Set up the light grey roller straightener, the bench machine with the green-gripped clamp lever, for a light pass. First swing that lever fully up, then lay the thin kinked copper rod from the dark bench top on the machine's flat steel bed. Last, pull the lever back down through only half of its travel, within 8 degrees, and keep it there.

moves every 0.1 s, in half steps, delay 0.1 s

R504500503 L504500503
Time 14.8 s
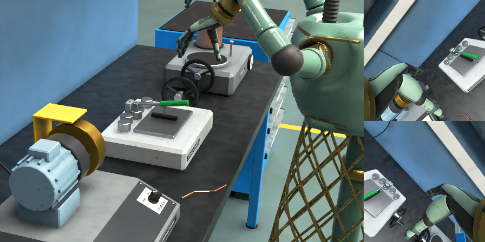C523 R518603717500600500404500529080t513490603i518589604m503590605e592567734 L514613622500600500596500471081t513510603i518411604m503411605e564599578

Lm500501500
Li498500500m500516499
Li496500500m500537488
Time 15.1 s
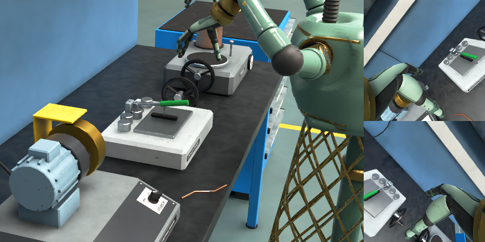C523 R518603717500600500404500529080t513490603i518589604m503590605e592567734 L514613622500600500596500471081t513510603i517411604m503415605e564599578

L504498501i496500500m501547468
Li497500500m502535463
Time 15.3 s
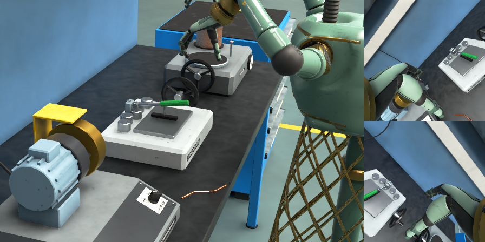C523 R518603717500600500404500529080t513490603i518589604m503590605e592567734 L514613622500600500596500471068t513510603i514411604m504448592e564599578

R504500501 Lm501515473
hold
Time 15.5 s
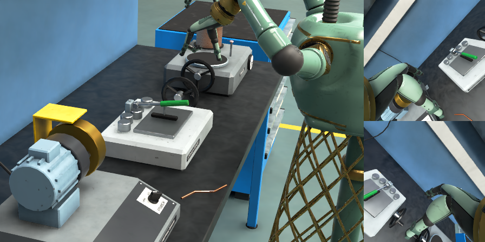C523 R518603716500600500404500529080t513490603i518589604m503590605e592567734 L514613622500600500596500471061t513510603i513411604m505463569e564599578

Lm500501494
L504500503t500499500
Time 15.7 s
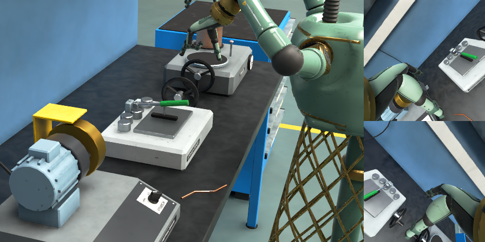C523 R518603716500600500404500529080t513490603i518589604m503590605e592567734 L514613622500600500596500471061t513511603i513411604m505463565e564599578

L503514519497494504500t500492501i500508501
L501538545493486509500t500489498i500511497
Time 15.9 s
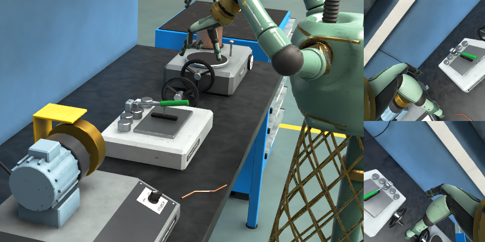C523 R518603716500600500404500529080t513490603i518589604m503590605e592567733 L514614623499600499596501473057t513508604i513414605m505464563e563599578

L498554566488480514500t500486492i500514490
L494558580485476518500t500487487i500512487
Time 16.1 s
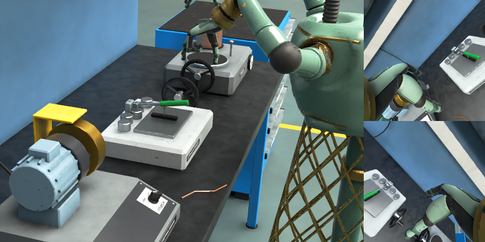C523 R518603716500600500404500529080t513490603i518589604m503590605e592567734 L513620630494600494598504480042t513498602i513424601m505464563e561596580

L495560584484478524500t500490489i500510490
L497560585486482528500t500494496i500503498
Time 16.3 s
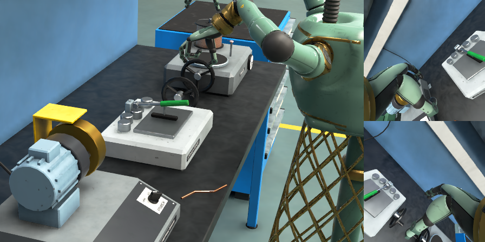C523 R518603717500600500404500529080t513490603i518589604m503590605e592567734 L512626639487598487599512488030t513491593i513432593m505464563e555590588

L502560579487488530500t500499500i500501500m500500499e438468602
L507562576491494535500t500499498i501504499e438486616
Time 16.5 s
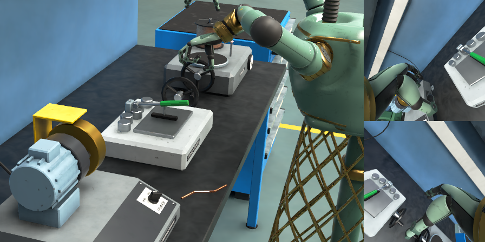C523 R518603717500600500404500529080t513490603i518589604m503590605e592567733 L511633647477595480597522493028t513489593i513432593m505464563e549586599

L512562569495500536500t500498498i500502499e445502621
L517562563497504536500i500503499e458510627
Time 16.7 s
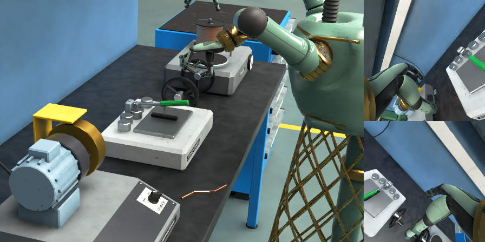C523 R518603717500600500404500529080t513490603i518589604m503590605e592567733 L512640655464590477593535492026t513488591i514435592m505464562e543585612

L520560556501508536500e476516632
L521560550503512535500t500496499i501505498m500500499e490526632
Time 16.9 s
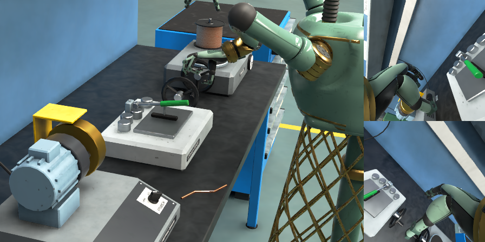C523 R518603717500600500404500529080t513490603i518589604m503590605e592567733 L513646661451584477587548490025t513487591i513436592m505464562e540587627

L524560544505512533500t500498500i500501500m500500501e501542628
L524560540507514533500t500498500i500502500m501500500e510558621
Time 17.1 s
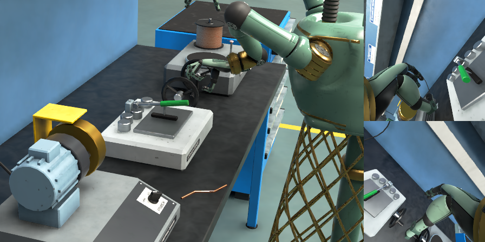C523 R518603717500600500404500529080t513490603i518589604m503590605e592567733 L515653666440578481580559487021t513485590i514438591m505464562e540591641

L521562536509516532500i499498501m500500501e517574604
L516564531510516530500i500499500e528580593
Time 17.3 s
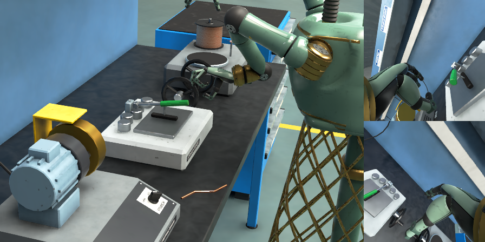C523 R518603717500600500404500529080t513490603i518589604m503590605e592567733 L517661671427568488569571483021t513484591i514438591m505464562e542600653

L504556527510514526500e530572569
L488540523509512520500e517552535
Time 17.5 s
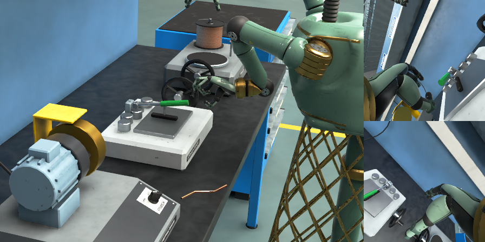C523 R518603717500600500404500529080t513490603i518589604m503590605e592567733 L516665674422562493562576483021t513484591i514437591m505464563e545608662

L484524512506508511500
hold
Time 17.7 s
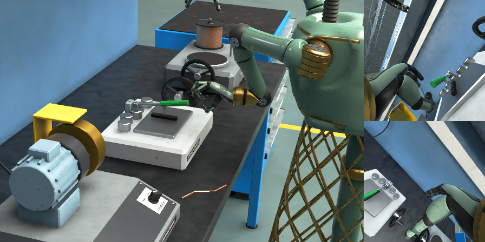C523 R518603717500600500404500529080t513490603i518589604m503590605e592567733 L514668676418558498557580483021t513484591i514437591m505464563e546612663

hold
hold
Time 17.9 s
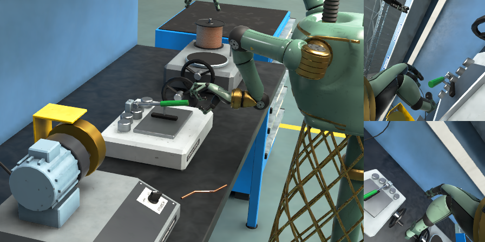C523 R518603717500600500404500529080t513490603i518589604m503590605e592567733 L514668676419558498558580483021t513484591i514437591m505464563e546612663

R504500499
hold
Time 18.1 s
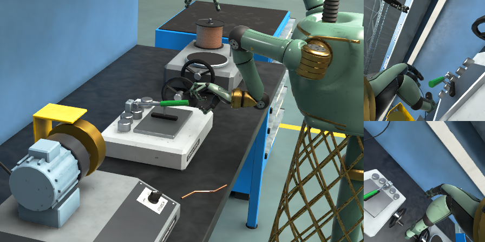C523 R518603717500600500404500529080t513490603i518589604m503590605e592567733 L514668676419558498558580483021t513484591i514437591m505464563e546612663

hold
L503500494
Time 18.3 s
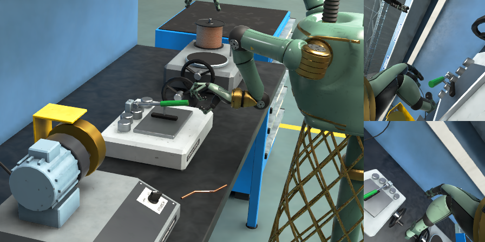C523 R518603717500600500404500529080t513490603i518589604m503590605e592567733 L514668676419558498558580483021t513484591i514437591m505464563e546612663

hold
hold
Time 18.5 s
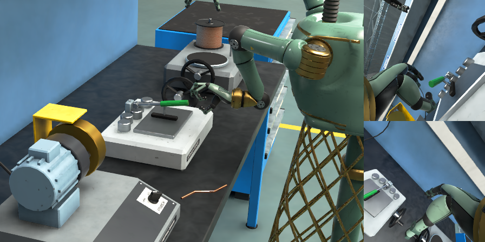C523 R518603717500600500404500529080t513490603i518589604m503590605e592567733 L514668676419558498558580483021t513484591i514437591m505464563e546612663

L498500498t501499500
L482506501t501495500i500505500
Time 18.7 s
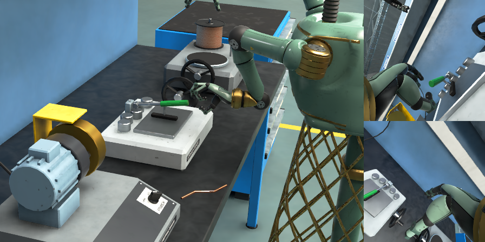C523 R518603717500600500404500529080t513490603i518589604m503590605e592567733 L514668676419558498558580483021t513484591i514437591m505464563e546612663

L465512503e486506484
L461512506i501505500e483510479
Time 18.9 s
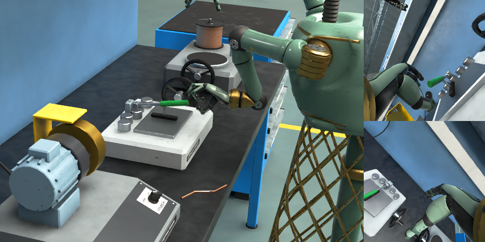C523 R518603717500600500404500529080t513490603i518589604m503590605e592567733 L509670676419558497558580483015t514480591i514441591m505464563e544613662

L465510507500500500500t500498500i500505500e485506481
L477504503t500498500i500504500e488502484
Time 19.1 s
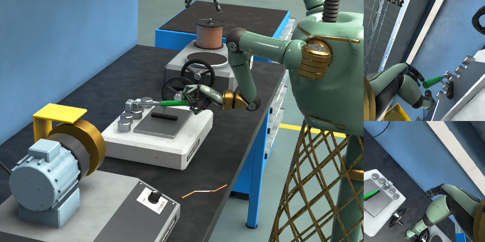C523 R518603717500600500404500529080t513490603i518589604m503590605e592566734 L506671677419558497558580483013t514479591i514443591m505464563e543614660

L492496501500502498500t500498500e490500484
L492482501501506492500t500497500
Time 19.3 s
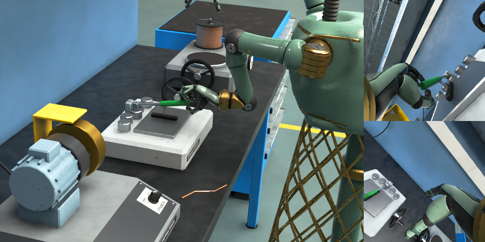C523 R518603717500600500404500529080t513490603i518589604m503590605e592567733 L505670677419559497558580483011t514478591i514445591m505464561e542614658

L486466502504510486500t500501500i500501500
L479450503507512481500t501498499i501503499m500500499
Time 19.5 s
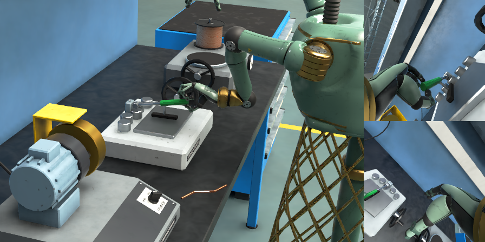C523 R518603717500600500404500529080t513490603i518589604m503590605e591568733 L503667678422563501561577481012t514479591i515445591m505464562e541608656

L477440505508514475500t501494497i501506497m500500497
L472436508510516473500t501492497i501507497
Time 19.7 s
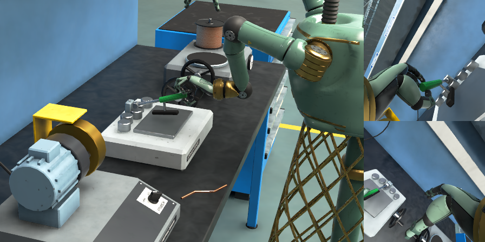C523 R518603717500600500404500529080t513490603i518589604m503590605e592568733 L500661679429570507567571480009t514478590i515448590m505464561e541597651

L466438511512518474500i501506498m500500497
L458442512512516472500t500498500i499496502m500500502
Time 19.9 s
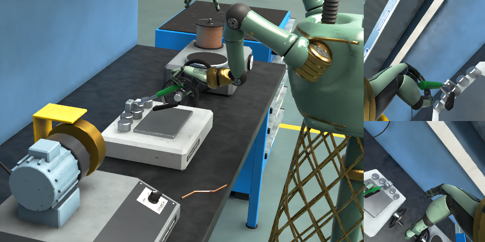C523 R518603716500600500404500529080t513490603i518589604m503590605e592568733 L495653680439578517574563478006t514476590i515449590m505464559e542588643

L453448515510514471500t501499500i499495502e503458430
L447454518512514472500t501499501i499495502m500500502e492484430
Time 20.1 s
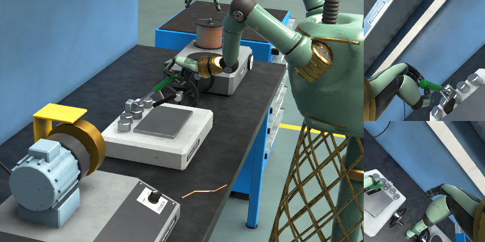C523 R518603716500600500404500529080t513490603i518589604m503590605e592567733 L492649682446582521579557477007t514475590i515447591m505464561e543583635

L443462518513514470500t501500501i500498501m500499502e487506439
L439468517515512470500i500501500e488518462
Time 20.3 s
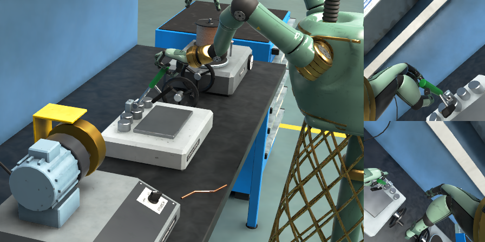C523 R518603717500600500404500529080t513490603i518589604m503590605e592567733 L484644684460587529585547475009t515476591i515444592m505464562e542583628

L436474519515512470500e488520496
L438484519514510472500e491518533
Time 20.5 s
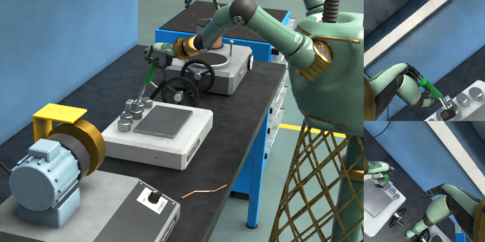C523 R518603716500600500404500529080t513490603i518589604m503590605e592567733 L476642686472589535589538474009t515476591i514445592m505463563e541585627

L442490520514508474500
L451494517509504479500
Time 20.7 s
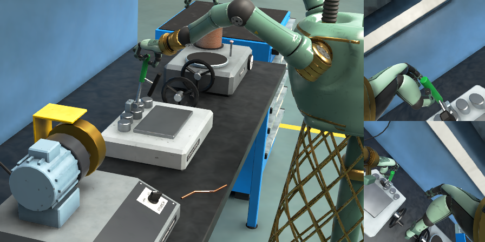C523 R518603716500600500404500529080t513490603i518589604m503590605e592567733 L471642687480590539591532474009t515476591i514445592m505463563e541586634

L461490518502502488500t500499499
L472494514499500492500
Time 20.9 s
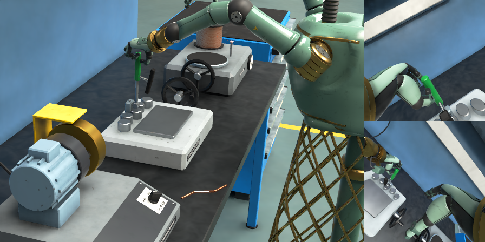C523 R518603717500600500404500529080t513490603i518589604m503590605e592567733 L466640689485590540592527473009t515476591i514445592m505463563e542589643

L484498512497500493500
L497502506499500496500
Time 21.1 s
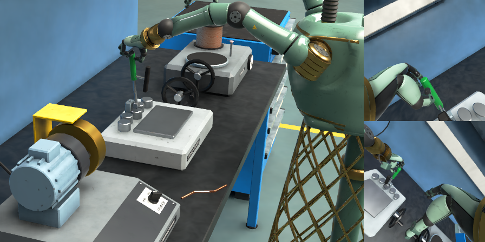C523 R518603717500600500404500529080t513490603i518589604m503590605e592567733 L464640691488591539593524472010t514477590i514445592m505463563e541593648

Lt500499500
R500502500
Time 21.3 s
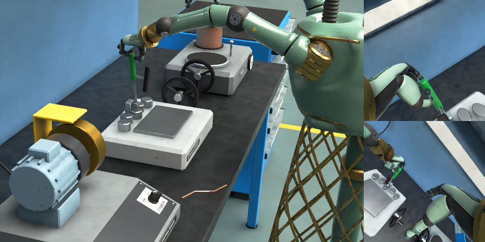C523 R518603716500600500404500529080t513490603i518589604m503590605e592567733 L464640691489591540593524472009t514476590i514445592m505463563e541595648

L502504498t500499500
Lt500501500i500498500
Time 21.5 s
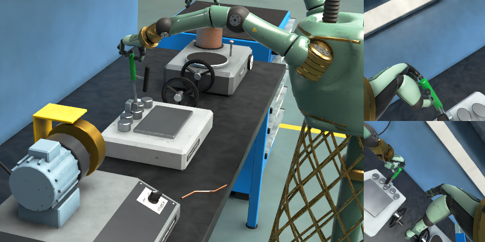C523 R518603716500600500404500529080t513490603i518589604m503590605e592567733 L464640691488591540593524473010t514477591i514445592m505463563e541595648

L504494499
L506484501498502502500t500501500
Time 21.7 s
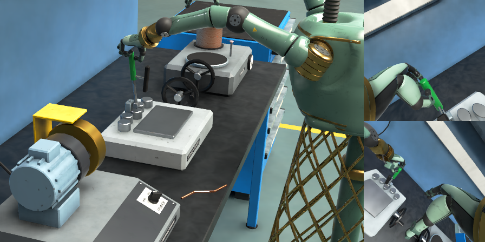C523 R518603717500600500404500529080t513490603i518589604m503590605e592567733 L463639691488591539593524472012t514478591i515444592m505463563e541595649

L509474497
L512468488500504502500
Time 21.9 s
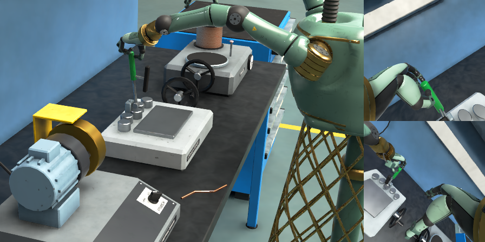C523 R518603717500600500404500529080t513490603i518589604m503590605e592567733 L463637691488591539593524471012t514478591i514444592m505463563e542594649

L524480463498508502500
L536500437496512501500
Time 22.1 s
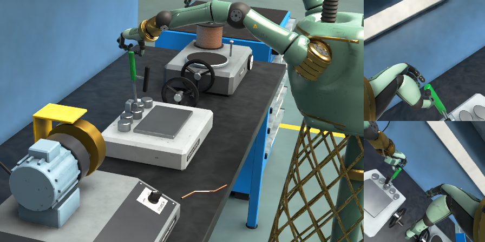C523 R518603717500600500404500529080t513490603i518589604m503590605e592567733 L465635688489592538592524469012t514478591i514444592m505463563e543589646

L547518420494516501500e498460419
L551530415492520501500
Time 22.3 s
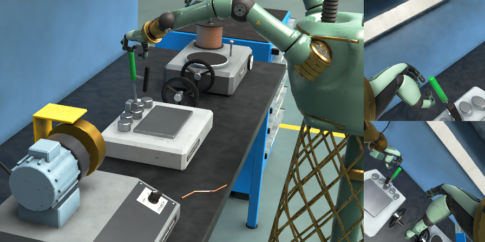C523 R518603717500600500404500529080t513490603i518589604m503590605e592567733 L470636680490592537590524463012t514478591i514444592m505463563e543583637

L551538415491524503500
L551546417490526502500
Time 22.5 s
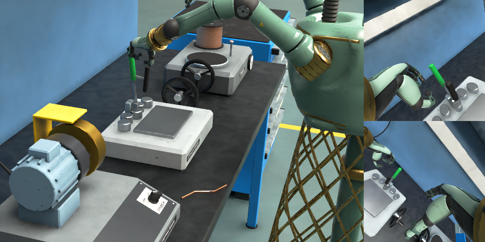C523 R518603716500600500404500529080t513490603i518589604m503590605e592567733 L475640671492593535586524455012t514478591i514444592m505463563e543581626

L552548421488526502500
L554548425488528502500
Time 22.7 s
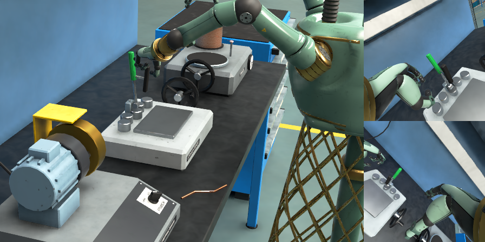C523 R518603716500600500404500529080t513490603i518589604m503590605e592567733 L480645663494595532581523445012t514478591i514443592m505463563e544582616

L556550428488530502500
L556552428488530502500
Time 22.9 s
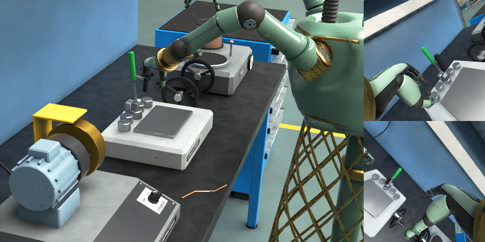C523 R518603716500600500404500529080t513490603i518589604m503590605e592567733 L486650655496596529574522436012t514478591i514443592m505463563e545583608

L556554428486530502500
L554554427486530502500e502514476
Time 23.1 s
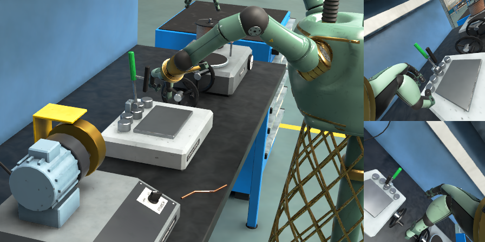C523 R518603716500600500404500529080t513490603i518589604m503590605e592567733 L492656647498597525566520427012t514478591i514444592m505463563e547585603

L554554427486530502500e500512486
L553556429486530502500e498518486
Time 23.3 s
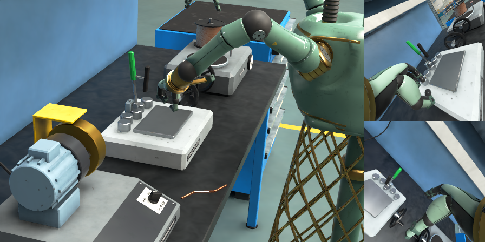C523 R518603716500600500404500529080t513490603i518589604m503590605e592567734 L497662639499598520557517419012t514478591i514444592m505463563e548586600

L555558431486530502500e494522487
L555560431486530502500e491522493
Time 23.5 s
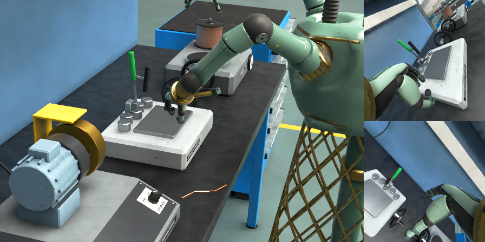C523 R518603716500600500404500529080t513490603i518589604m503590605e592567734 L503668632500599516547514413012t514478591i514444592m505463563e548588598

L555560433486530502500e489526494
L552562435486528502500e484530498
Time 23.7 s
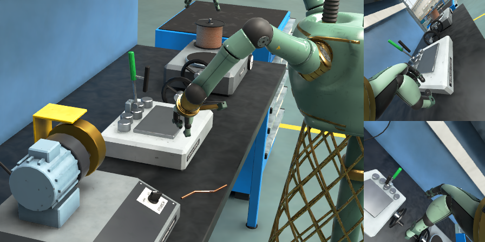C523 R518603716500600500404500529080t513490603i518589604m503590605e592567734 L508674624500599511537510408012t514478591i514444592m505463563e548591596

L552564437488526500500e485536494
L549566441490524500500e485542494
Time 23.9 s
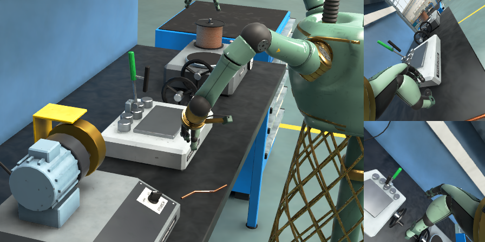C523 R518603716500600500404500529080t513490603i518589604m503590605e592567734 L513682617501600507527507404012t514478591i514444592m505463563e546594595

L544568448490520502500e487546492
L537566457490518502500
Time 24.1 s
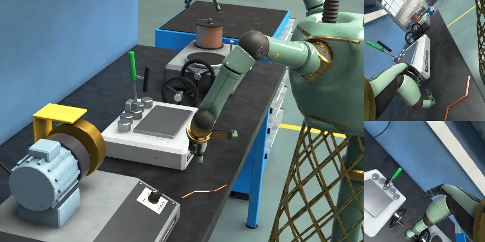C523 R518603716500600500404500529080t513490603i518589604m503590605e592567734 L519691610500600503518503402012t514478591i514444592m505463563e545599594

L527558472492514501500
L516546486496510499500e482544509
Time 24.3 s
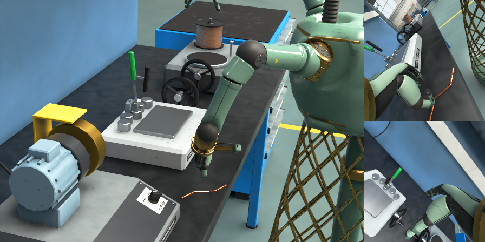C523 R518603716500600500404500529080t513490603i518589604m503590605e592567734 L521696608500600501514501401012t514478591i514444592m505463563e544604593

L509524495e486526512
hold
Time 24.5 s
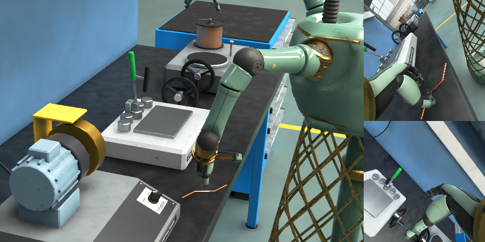C523 R518603716500600500404500529080t513490603i518589604m503590605e592567734 L522699607500600501512501401012t514478591i514443592m505463563e543607594

hold
hold
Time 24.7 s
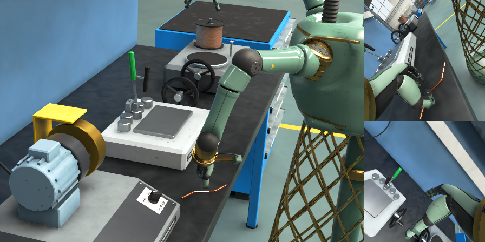C523 R518603717500600500404500529080t513490603i518589604m503590605e592567734 L521699607500600500512500401012t514478591i514444592m505463563e543607594

hold
hold
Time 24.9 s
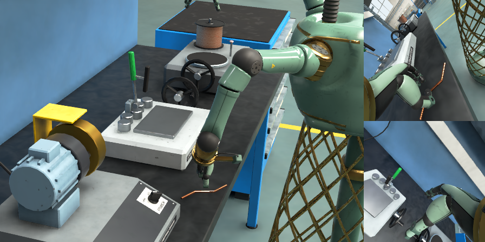C523 R518603716500600500404500529080t513490603i518589604m503590605e592567734 L522699607500600500512500401012t514478591i514444592m505463563e543607594

L504498503
L503498505
hold
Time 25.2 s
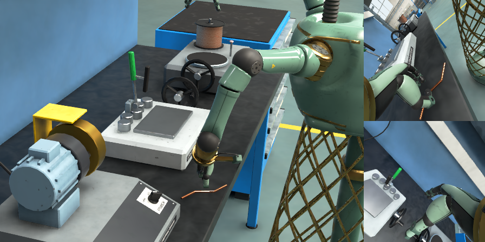C523 R518603716500600500404500529080t513490603i518589604m503590605e592567734 L522699607500600500512500401012t514478591i514444592m505463563e543607594

hold
hold
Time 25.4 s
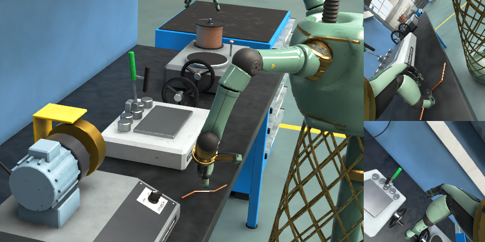C523 R518603716500600500404500529080t513490603i518589604m503590605e592567734 L522699607500600500512500401012t514478591i514444592m505463563e543607594

L501518504
L501534506
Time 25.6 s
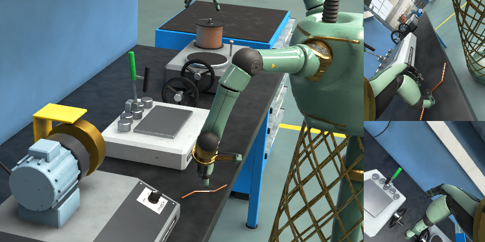C523 R518603716500600500404500529080t513490603i518589604m503590605e592567734 L521701607500600500512500401012t514478591i514444592m505463563e543609594

L501534504
L502526502
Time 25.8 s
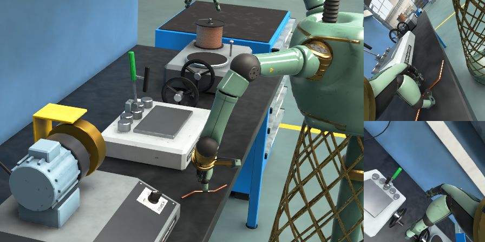C523 R518603716500600500404500529080t513490603i518589604m503590605e592567734 L521705608501600500512500401012t514478591i514444592m505463563e542612595

L504518501
L504512501
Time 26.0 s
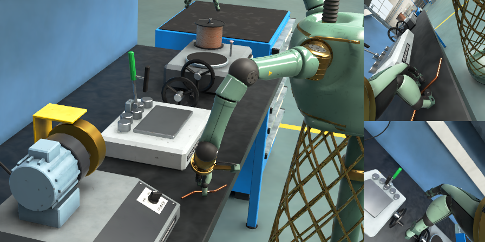C523 R518603716500600500404500529080t513490603i518589604m503590605e592567734 L521707608501600500512500401012t514478591i514444592m505463563e542615595

hold
hold
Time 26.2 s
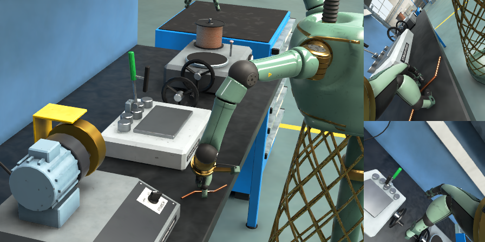C523 R518603716500600500404500529080t513490603i518589604m503590605e592567734 L521707608500600501512500401012t514478590i515444591m505463563e541615595

Li499499500
L502502500i499498500
hold
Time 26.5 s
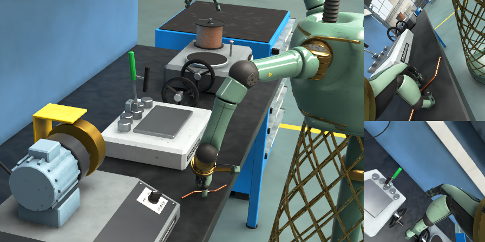C523 R518603716500600500404500529080t513490603i518589604m503590605e592567733 L521708608500600501512500401012t514478590i514444591m505463563e541616595

Lt500496500i500503501
Lt500495500
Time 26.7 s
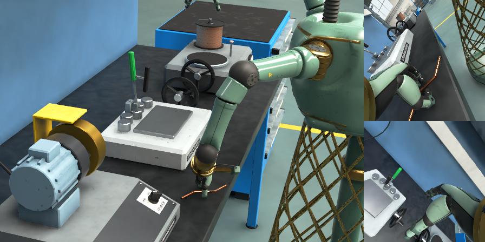C523 R518603716500600500404500529080t513490603i518589604m503590605e592567733 L521708608500600501512501401010t514476590i514445591m505463563e541616595

Li500504501
Li500504500
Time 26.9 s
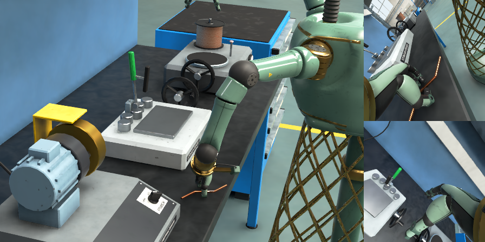C523 R518603717500600500404500529080t513490603i518589604m503590605e591567733 L521708608500600501512501401006t514473590i515447591m505463563e541616595

Li500504500
Li500504501
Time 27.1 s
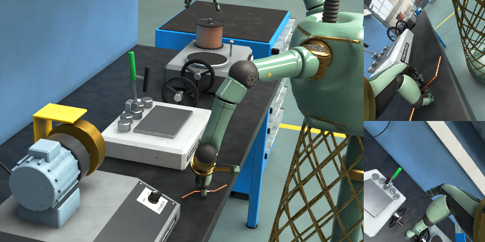C523 R518603716500600500404500529080t513490603i518589604m503590605e592567733 L521708608500600501512501401004t514472590i515449591m505463563e541616595

Lt500499501i500504501
Lt500498501i500504501
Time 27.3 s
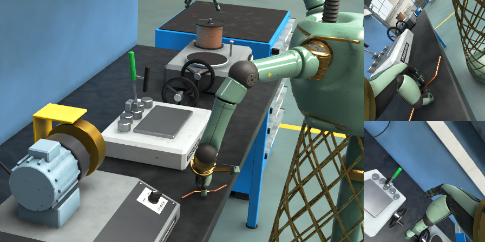C523 R518603716500600500404500529080t513490603i518589604m503590605e592567733 L521708608500600501512501401002t514472590i515451591m505463563e541616595

Lt500497501i500504501
L504502501t500496500i500504500
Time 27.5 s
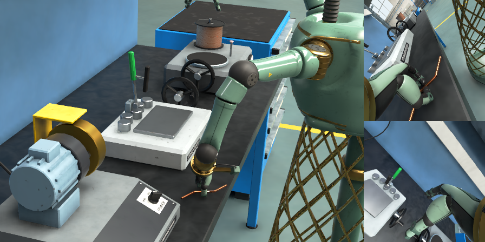C523 R518603716500600500404500529080t513490603i518589604m503590605e592567733 L521707608500600501512501401000t514471591i516453591m505463563e541616595

Lt500496500i500504500
Lt500500499i500501499m500500499
Lt501498498i501503498m500500497
hold
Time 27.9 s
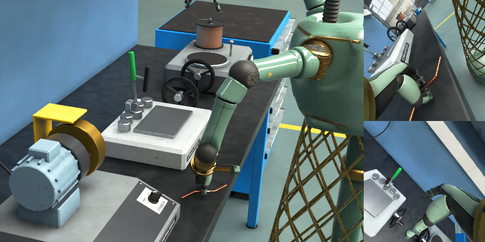C523 R518603716500600500404500529080t513490603i518589604m503590605e591567733 L521708608500600501512500401000t514470590i516454591m505463562e541616595

L504500501t501497499m500500497
L504492499m500500497
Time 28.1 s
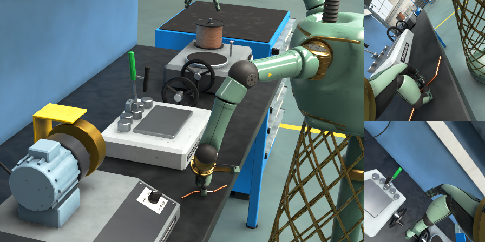C523 R518603716500600500404500529080t513490603i518589604m503590605e592567733 L521708608500600501512500401000t515470590i516455591m505463560e541616595

L504484499
L504480501
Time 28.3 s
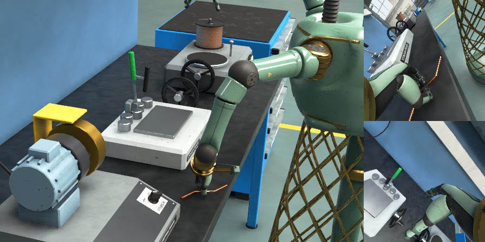C523 R518603716500600500404500529080t513490603i518589604m503590605e592567733 L521707607500600500512500401000t515469590i516455591m505463558e542614595

L506478503i500503499m500500497
L504472503
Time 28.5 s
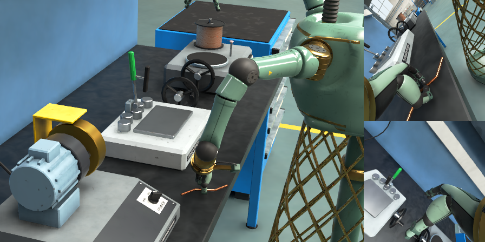C523 R518603716500600500404500529080t513490603i518589604m503590605e592567734 L521704607500600500512500401000t515469590i516455591m505463557e542612594

L504472503
L504482503
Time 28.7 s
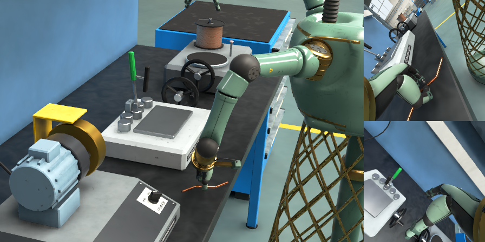C523 R518603716500600500404500529080t513490603i518589604m503590605e592567734 L521702608500600500512500401000t515470590i516455591m505463555e542609594

hold
hold
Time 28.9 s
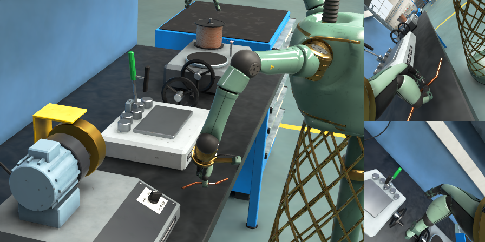C523 R518603717500600500404500529080t513490603i518589604m503590605e592567734 L521700608500600500512500401000t515470590i516455591m505463555e542608595

hold
L500478514500496502500
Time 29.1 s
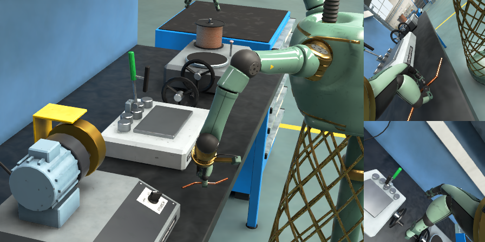C523 R518603716500600500404500529080t513490603i518589604m503590605e592567734 L521700608500600500512500401000t515470590i516455591m505463555e542608595

L498458528499494504500
L494448550501490504500e507452509
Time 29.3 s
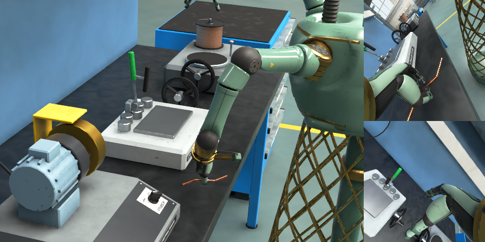C523 R518603716500600500404500529080t513490603i518589604m503590605e592567734 L520695612499600500515500401000t515470590i516455591m505463555e543603595

L489446569501484504500e508452511
L484448580503482505500e508456515
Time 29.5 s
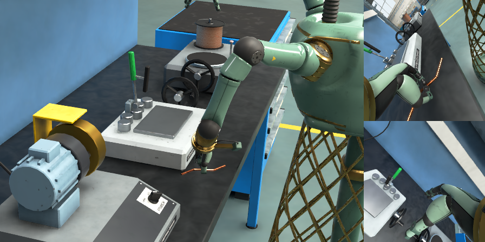C523 R518603716500600500404500529080t513490603i518589604m503590605e592567734 L519690618497600501520501402000t515470590i516455591m505463555e544598596

L481452584503480505500
L479458588503478505500
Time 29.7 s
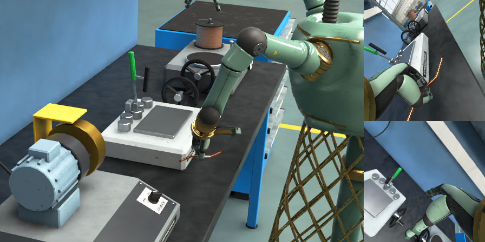C523 R518603717500600500404500529080t513490603i518589604m503590605e592567734 L516685627496600501527502404000t515470590i516455591m505463555e545593598

L476464589504476503500
L472470591504474503500
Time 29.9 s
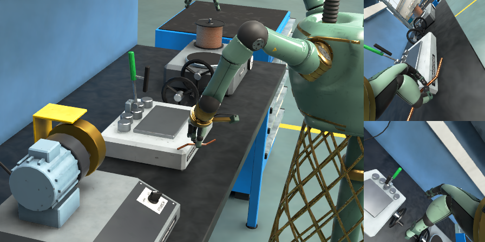C523 R518603716500600500404500529080t513490603i518589604m503590605e592567733 L513681636495600501536503407000t515470590i516455591m505463555e545591599

L470474593504474503500
L470480593504476501500e481548493
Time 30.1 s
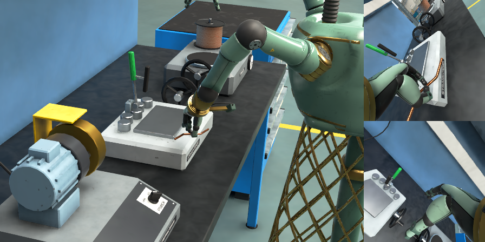C523 R518603716500600500404500529080t513490603i518589604m503590605e592567733 L509678646494600501545504411000t515470590i516455591m505463555e544593599

L466484592502474498500
L460490589502472498500
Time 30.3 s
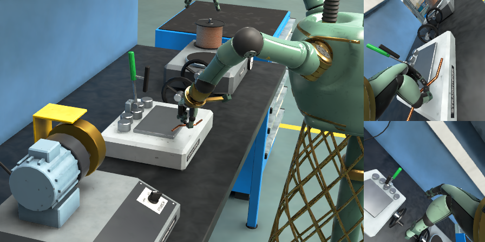C523 R518603716500600500404500529080t513490603i518589604m503590605e592567733 L504676658495600501555503417000t515470590i516455591m505463555e541599600

L460496591502474498500
L458506591503476496500
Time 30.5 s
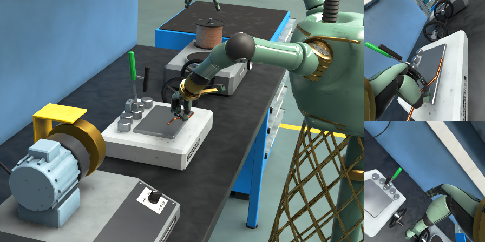C523 R518603716500600500404500529080t513490603i518589604m503590605e592567733 L501676666496600500561503421000t515470590i516455591m505463555e537602607

L459518585501478496500
L467526568500482498500
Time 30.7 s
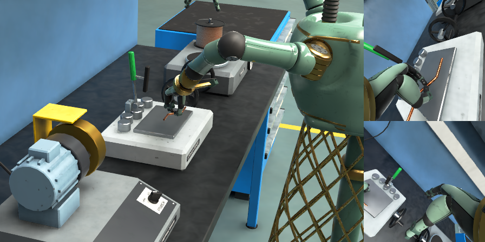C523 R518603717500600500404500529080t513490603i518589604m503590605e592567733 L496678675499600500567501426000t515470590i516455591m505463555e534604617

L477530547502486498500
L486532526502490500500
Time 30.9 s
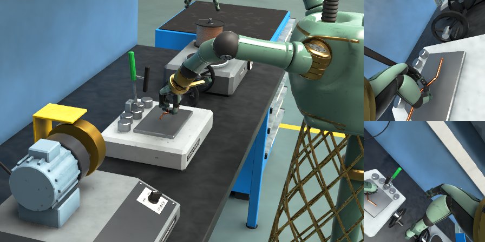C523 R518603717500600500404500529080t513490603i518589604m503590605e592567733 L493682681500600500572500430000t515470590i516455591m505463555e533607624

L494530513500494500500
L499524504
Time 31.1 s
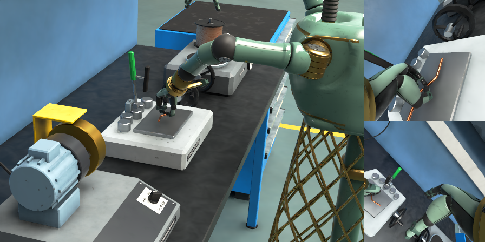C523 R518603717500600500404500529080t513490603i518589604m503590605e592567733 L492684682500600499573499431000t515470590i516455591m505463555e532610627

L502516500502498502500
L504510499
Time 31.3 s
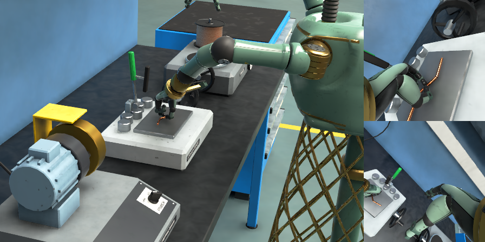C523 R518603717500600500404500529080t513490603i518589604m503590605e592567733 L491686683500600500573500432000t515470590i516455591m505463555e532611628

L504504499500498500500
hold
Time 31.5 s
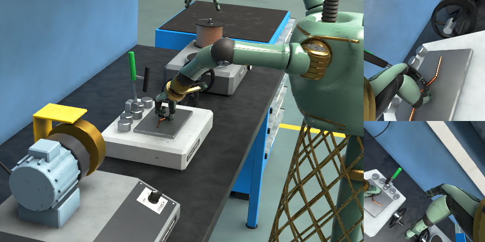C523 R518603717500600500404500529080t513490603i518589604m503590605e592567733 L491687683500600500574500432000t515470590i516455591m505463555e532611628

Lt500496499i501504498m500500499
Lt500497499i501503499
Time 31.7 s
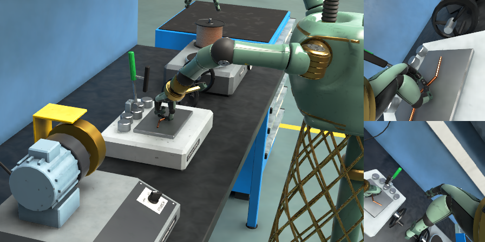C523 R518603717500600500404500529080t513490603i518589604m503590605e592567733 L491687683500600500574500432000t515470590i516455591m505463555e532611628

L507496497t500499500i500501500m500499500
L509494497t500501500i499499500m500500501
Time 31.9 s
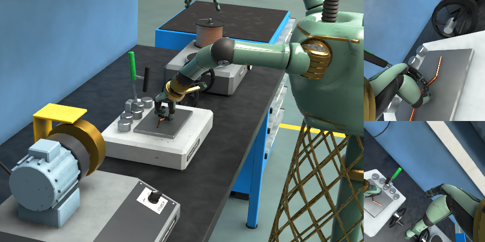C523 R518603717500600500404500529080t513490603i518589604m503590605e592567733 L491686683500600500574500432000t515470591i516455592m505463554e532611628

L508488499500500502500t500503500i499498500
L508480501501500504500t500504500i499496500
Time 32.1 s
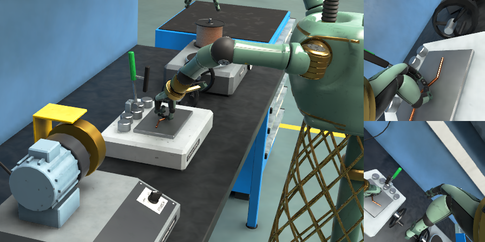C523 R518603717500600500404500529080t513490603i518589604m503590605e592567733 L491685683500600500574500432000t515471591i516454592m505463555e532610627

L512470502503500507500t500510501i499489500m500501502
L514460504505500507500t499513501i498485500m500501503
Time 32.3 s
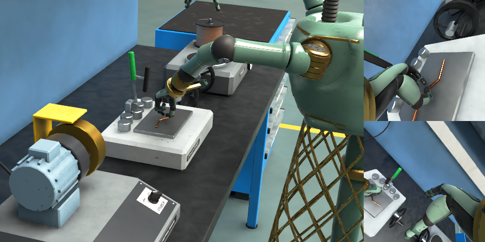C523 R518603717500600500404500529080t513490603i518589604m503590605e592567733 L492681683497600501574503432009t515477591i515447592m505464556e533608626

L519444509507498509500t499509499i498487499m500500505
L520428515510496514500t499506500i499492500m500500505
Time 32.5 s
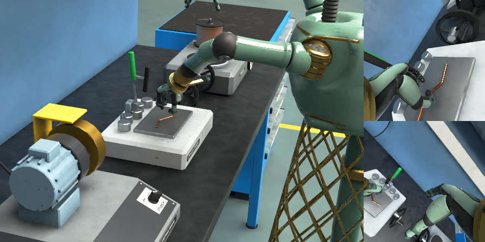C523 R518603717500600500404500529080t513490603i518589604m503590605e592567733 L493676684494600503574507433018t514482591i514440592m505464558e533605624

L517416519514494516500t500502500
L509412522516494515500i500499500m500500502
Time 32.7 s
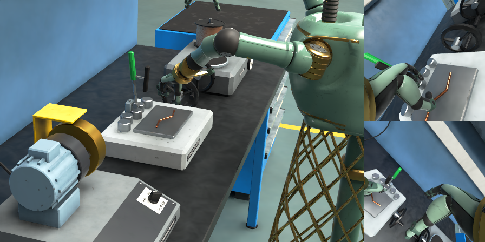C523 R518603717500600500404500529080t513490603i518589604m503590605e592567733 L494667686488599508575515435021t514484591i513437592m505464561e534602621

L497410522519492509500
L485410522519488505500
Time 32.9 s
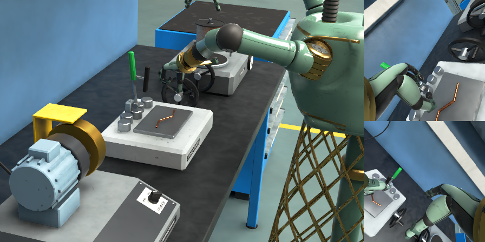C523 R518603717500600500404500529080t513490603i518589604m503590605e592567733 L493657689483598515576522439021t514484591i514437591m505464562e535598619

L471414518520486501500t500501499
L459418514523484497500e505486509
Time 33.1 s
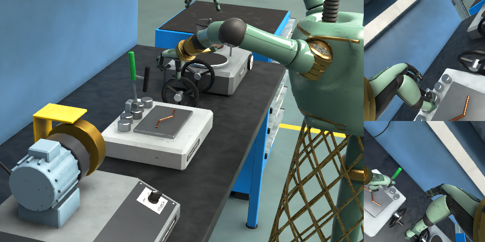C523 R518603717500600500404500529080t513490603i518589604m503590605e592567733 L489645691482596523580528446022t514485591i514437591m505464562e537594620

L446424510523482493500e502494516
L435434504522480489500e496506526
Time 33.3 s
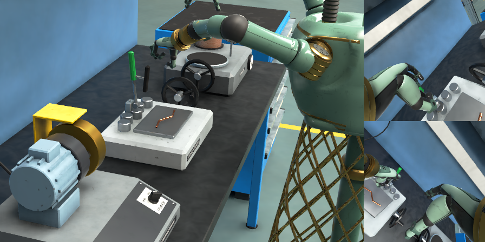C523 R518603717500600500404500529080t513490603i518589604m503590605e592567733 L482637693484594530584529455022t514485590i514437591m505464562e537593621

L425450499520480489500
L420470492516480488500
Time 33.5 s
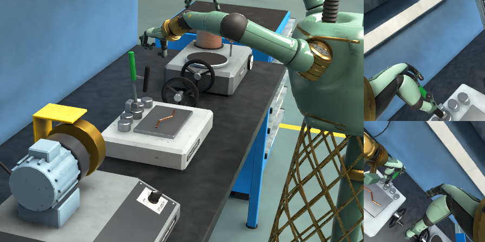C523 R518603717500600500404500529080t513490603i518589604m503590605e592567733 L476633693485593534588528461022t514485590i514437591m505464562e536595624

L432494494514484490500
L452512497509488491500
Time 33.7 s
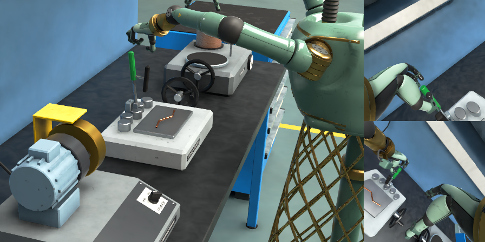C523 R518603717500600500404500529080t513490603i518589604m503590605e592567733 L467631692488592538591526468022t514485590i514437591m505464562e535599629

L476514496505492497500
hold
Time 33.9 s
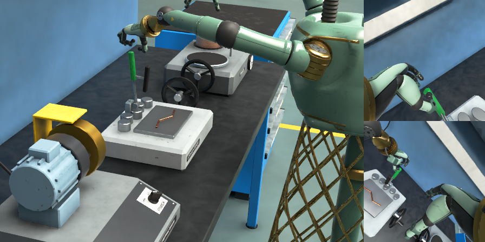C523 R518603717500600500404500529080t513490603i518589604m503590605e592567733 L464633692489591540593524471022t514485590i514437591m505464562e534602633

hold
hold
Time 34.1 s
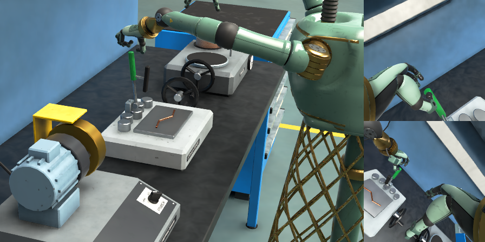C523 R518603717500600500404500529080t513490603i518589604m503590605e592567733 L463633692488591539593524472022t514485590i514437591m505464562e534602633

L509500497500500500500
hold
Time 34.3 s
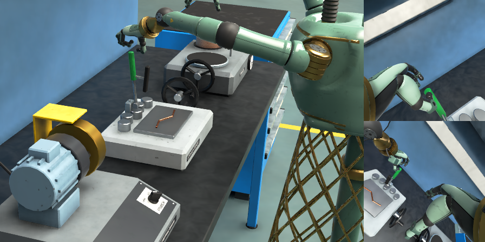C523 R518603717500600500404500529080t513490603i518589604m503590605e592567733 L464633692488591539593525472022t514485590i514437591m505464562e534602633

L506510499t500492500i500505500
L509524497t501490500
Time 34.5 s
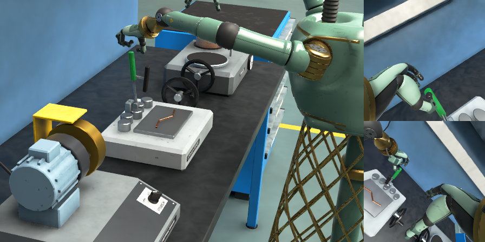C523 R518603717500600500404500529080t513490603i518589604m503590605e592567733 L463634692488591539593524472020t514484590i514438591m505464562e534602633

L511532496i501505500
L511530496t500499500i501505500
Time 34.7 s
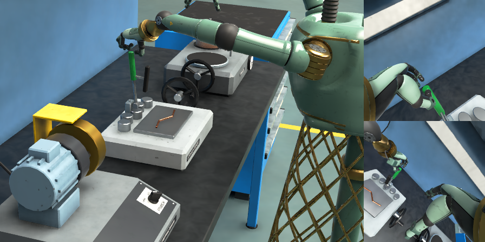C523 R518603717500600500404500529080t513490603i518589604m503590605e592567733 L464637692488591539593524471012t515477590i514442591m505464562e534603632

L511522496t499505500i500501500
L510512498t499504499i500501499
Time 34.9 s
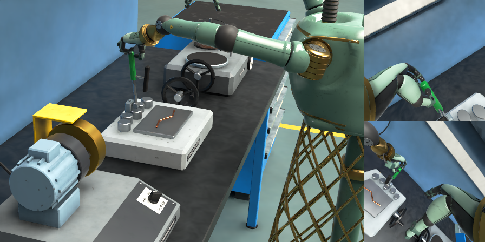C523 R518603716500600500404500529080t513490603i518589604m503590605e592567733 L464639691488591539593525472012t514478590i515444591m505464561e534604631

L519506497501498504500t500497499i501505498m500500498
L533500493502498510500t500493498i501508497e503478464
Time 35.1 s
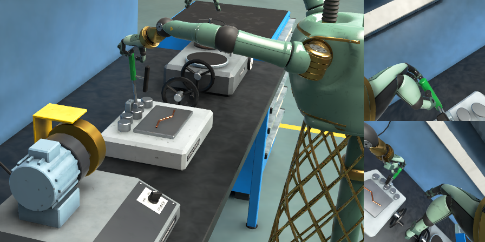C523 R518603716500600500404500529080t513490603i518589604m503590605e592567733 L465640691487591540593526472013t514479590i515444591m505464561e534603629

L550500487500498516500m500500497
L563504483495498517500t501495499i501506498m500500497
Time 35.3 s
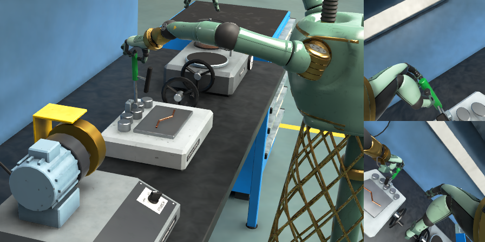C523 R517603717501600500404501529080t513490603i518589604m503590605e592567733 L468640690481590540591531473008t514476589i515447590m505464559e535598624

L567510482493496519500t501495499
L569516482488494523500t501494499i501506499m500500497
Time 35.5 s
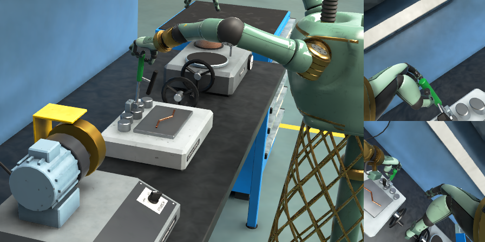C523 R518603716500600500404500529080t513490603i518589604m503590605e592567733 L475641688474589537589537473007t514476590i515448590m505464557e536596619

L567522484488492526500
L557524486488492525500t500496498i500504500m500500497
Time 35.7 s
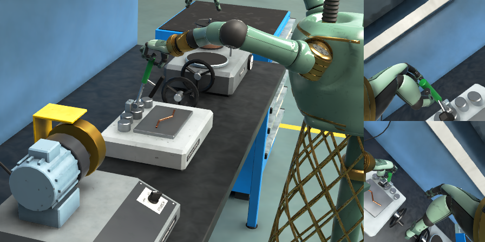C523 R518603716500600500404500529080t513490603i518589604m503590605e592567733 L482643685464587532585545474006t514475590i515449590m505464556e536597615

L544522490491492521500t500498498i500502500
L535520493492492515500t501499499i500501500m500499499
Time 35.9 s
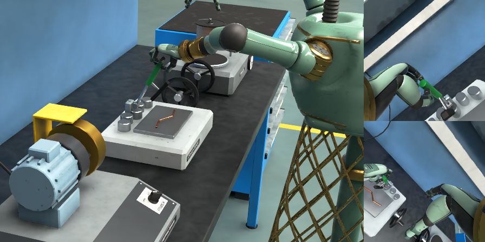C523 R518603716500600500404500529080t513490603i518589604m503590605e592567733 L486645684456585528582551475006t514475590i515449591m505464554e536599615

L529516496492494511500m500499501
L518510499t501500500i500500501m500500502
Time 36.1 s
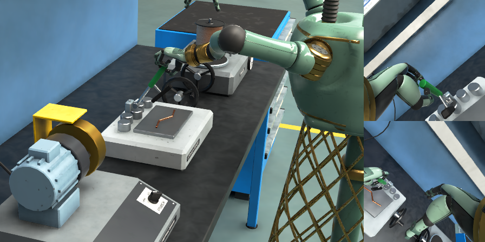C523 R518603716500600500404500529080t513490603i518589604m503590605e592567733 L489647683451583525580555476007t514475590i515448591m505463555e535600616

L510504502498498502500t500501500m500500503
Lm500500503
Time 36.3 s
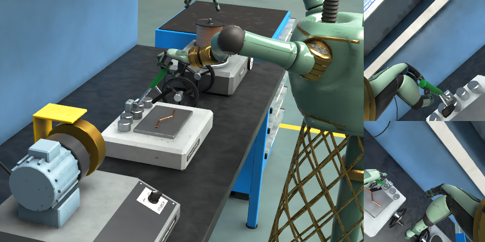C523 R518603716500600500404500529080t513490603i518589604m503590605e592567733 L490647683450583524580555476008t514476590i515448592m505463556e535600616

Lm500500503
Li500500499m500500503
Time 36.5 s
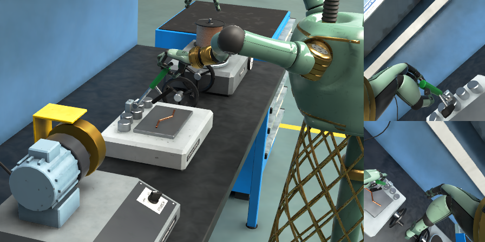C523 R518603716500600500404500529080t513490603i518589604m503590605e592567733 L490647683450583524580555476008t514476590i515448592m505463557e535600616

hold
Lm500500501
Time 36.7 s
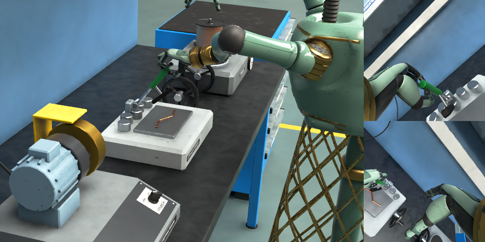C523 R518603716500600500404500529080t513490603i518589604m503590605e592567733 L490647683450583524580555476008t514476590i515447592m505463558e535600616

L504498501i500500501m500500499
L510492500t500501500i500499501
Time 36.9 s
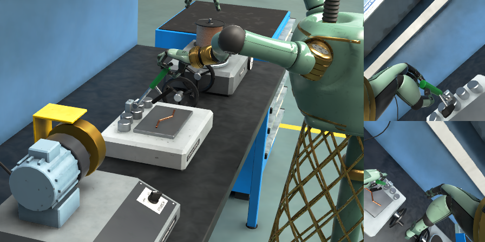C523 R518603716500600500404500529080t513490603i518589604m503590605e592567733 L490647683450583524580555476008t514476590i515447592m505463558e535600616

L514480498t500503500i500497500
L523468493t500505501i500496500
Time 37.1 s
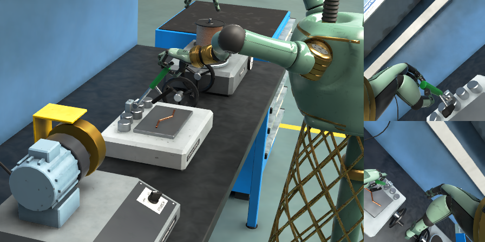C523 R518603717500600500404500529080t513490603i518589604m503590605e592567733 L492644683450583524580555476011t514478590i515445592m505463558e536598615

L536454489t499508500i499492500m500500501
L542446488t499507501i499492500m500500503
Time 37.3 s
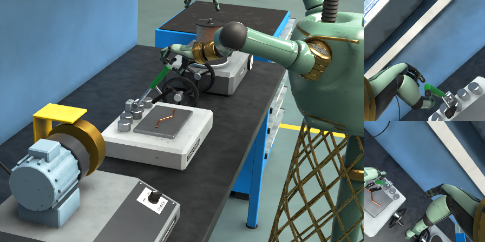C523 R518603717500600500404500529080t513490603i518589604m503590605e592567733 L496639681450583524580555476018t514483591i514441592m505463558e537595613

L542442488t500503499i499494499m500500504
L538448490
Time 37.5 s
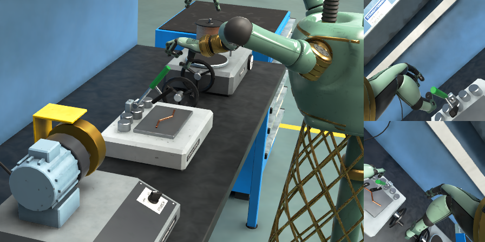C523 R518603716500600500404500529080t513490603i518589604m503590605e592567733 L499634680450583524580555476022t513485591i514437592m505463560e540591611

L529460492m500500502
L519476495
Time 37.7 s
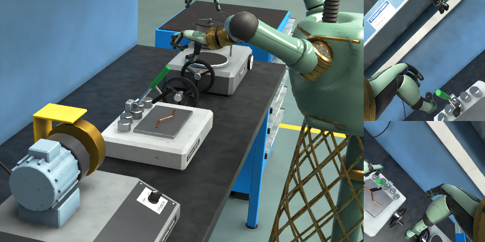C523 R518603716500600500404500529080t513490603i518589604m503590605e592567733 L502629679450583524580555476022t514485590i514436591m505463562e542588610

L510490498
hold
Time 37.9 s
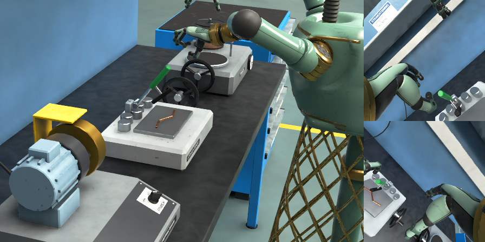C523 R518603717500600500404500529080t513490603i518589604m503590605e592567733 L503628679450583524580555476022t514485590i514436591m505463562e542588609

hold
hold
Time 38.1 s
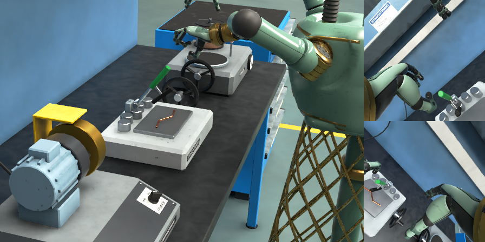C523 R518603717500600500404500529080t513490603i518589604m503590605e592567733 L503628679450583524580555476022t514485590i514436591m505463562e542588609

hold
hold
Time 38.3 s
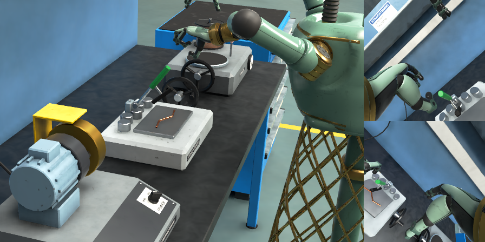C523 R518603717500600500404500529080t513490603i518589604m503590605e592567733 L503628679450583524580555476022t514485590i514436591m505463562e542588609

hold
hold
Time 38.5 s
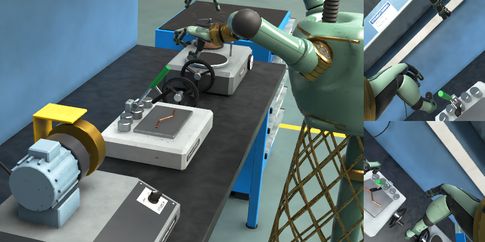C523 R518603717500600500404500529080t513490603i518589604m503590605e592567733 L503628679450583524580555476022t514485590i514436591m505463562e542588609

hold
hold
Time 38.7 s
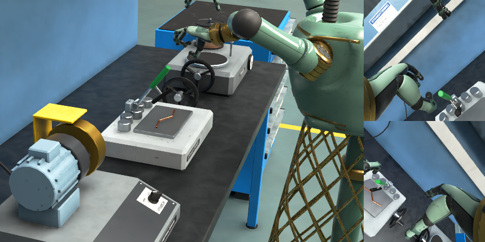C523 R518603717500600500404500529080t513490603i518589604m503590605e592567733 L503628679450583524580555476022t514485590i514436591m505463562e542588609

done
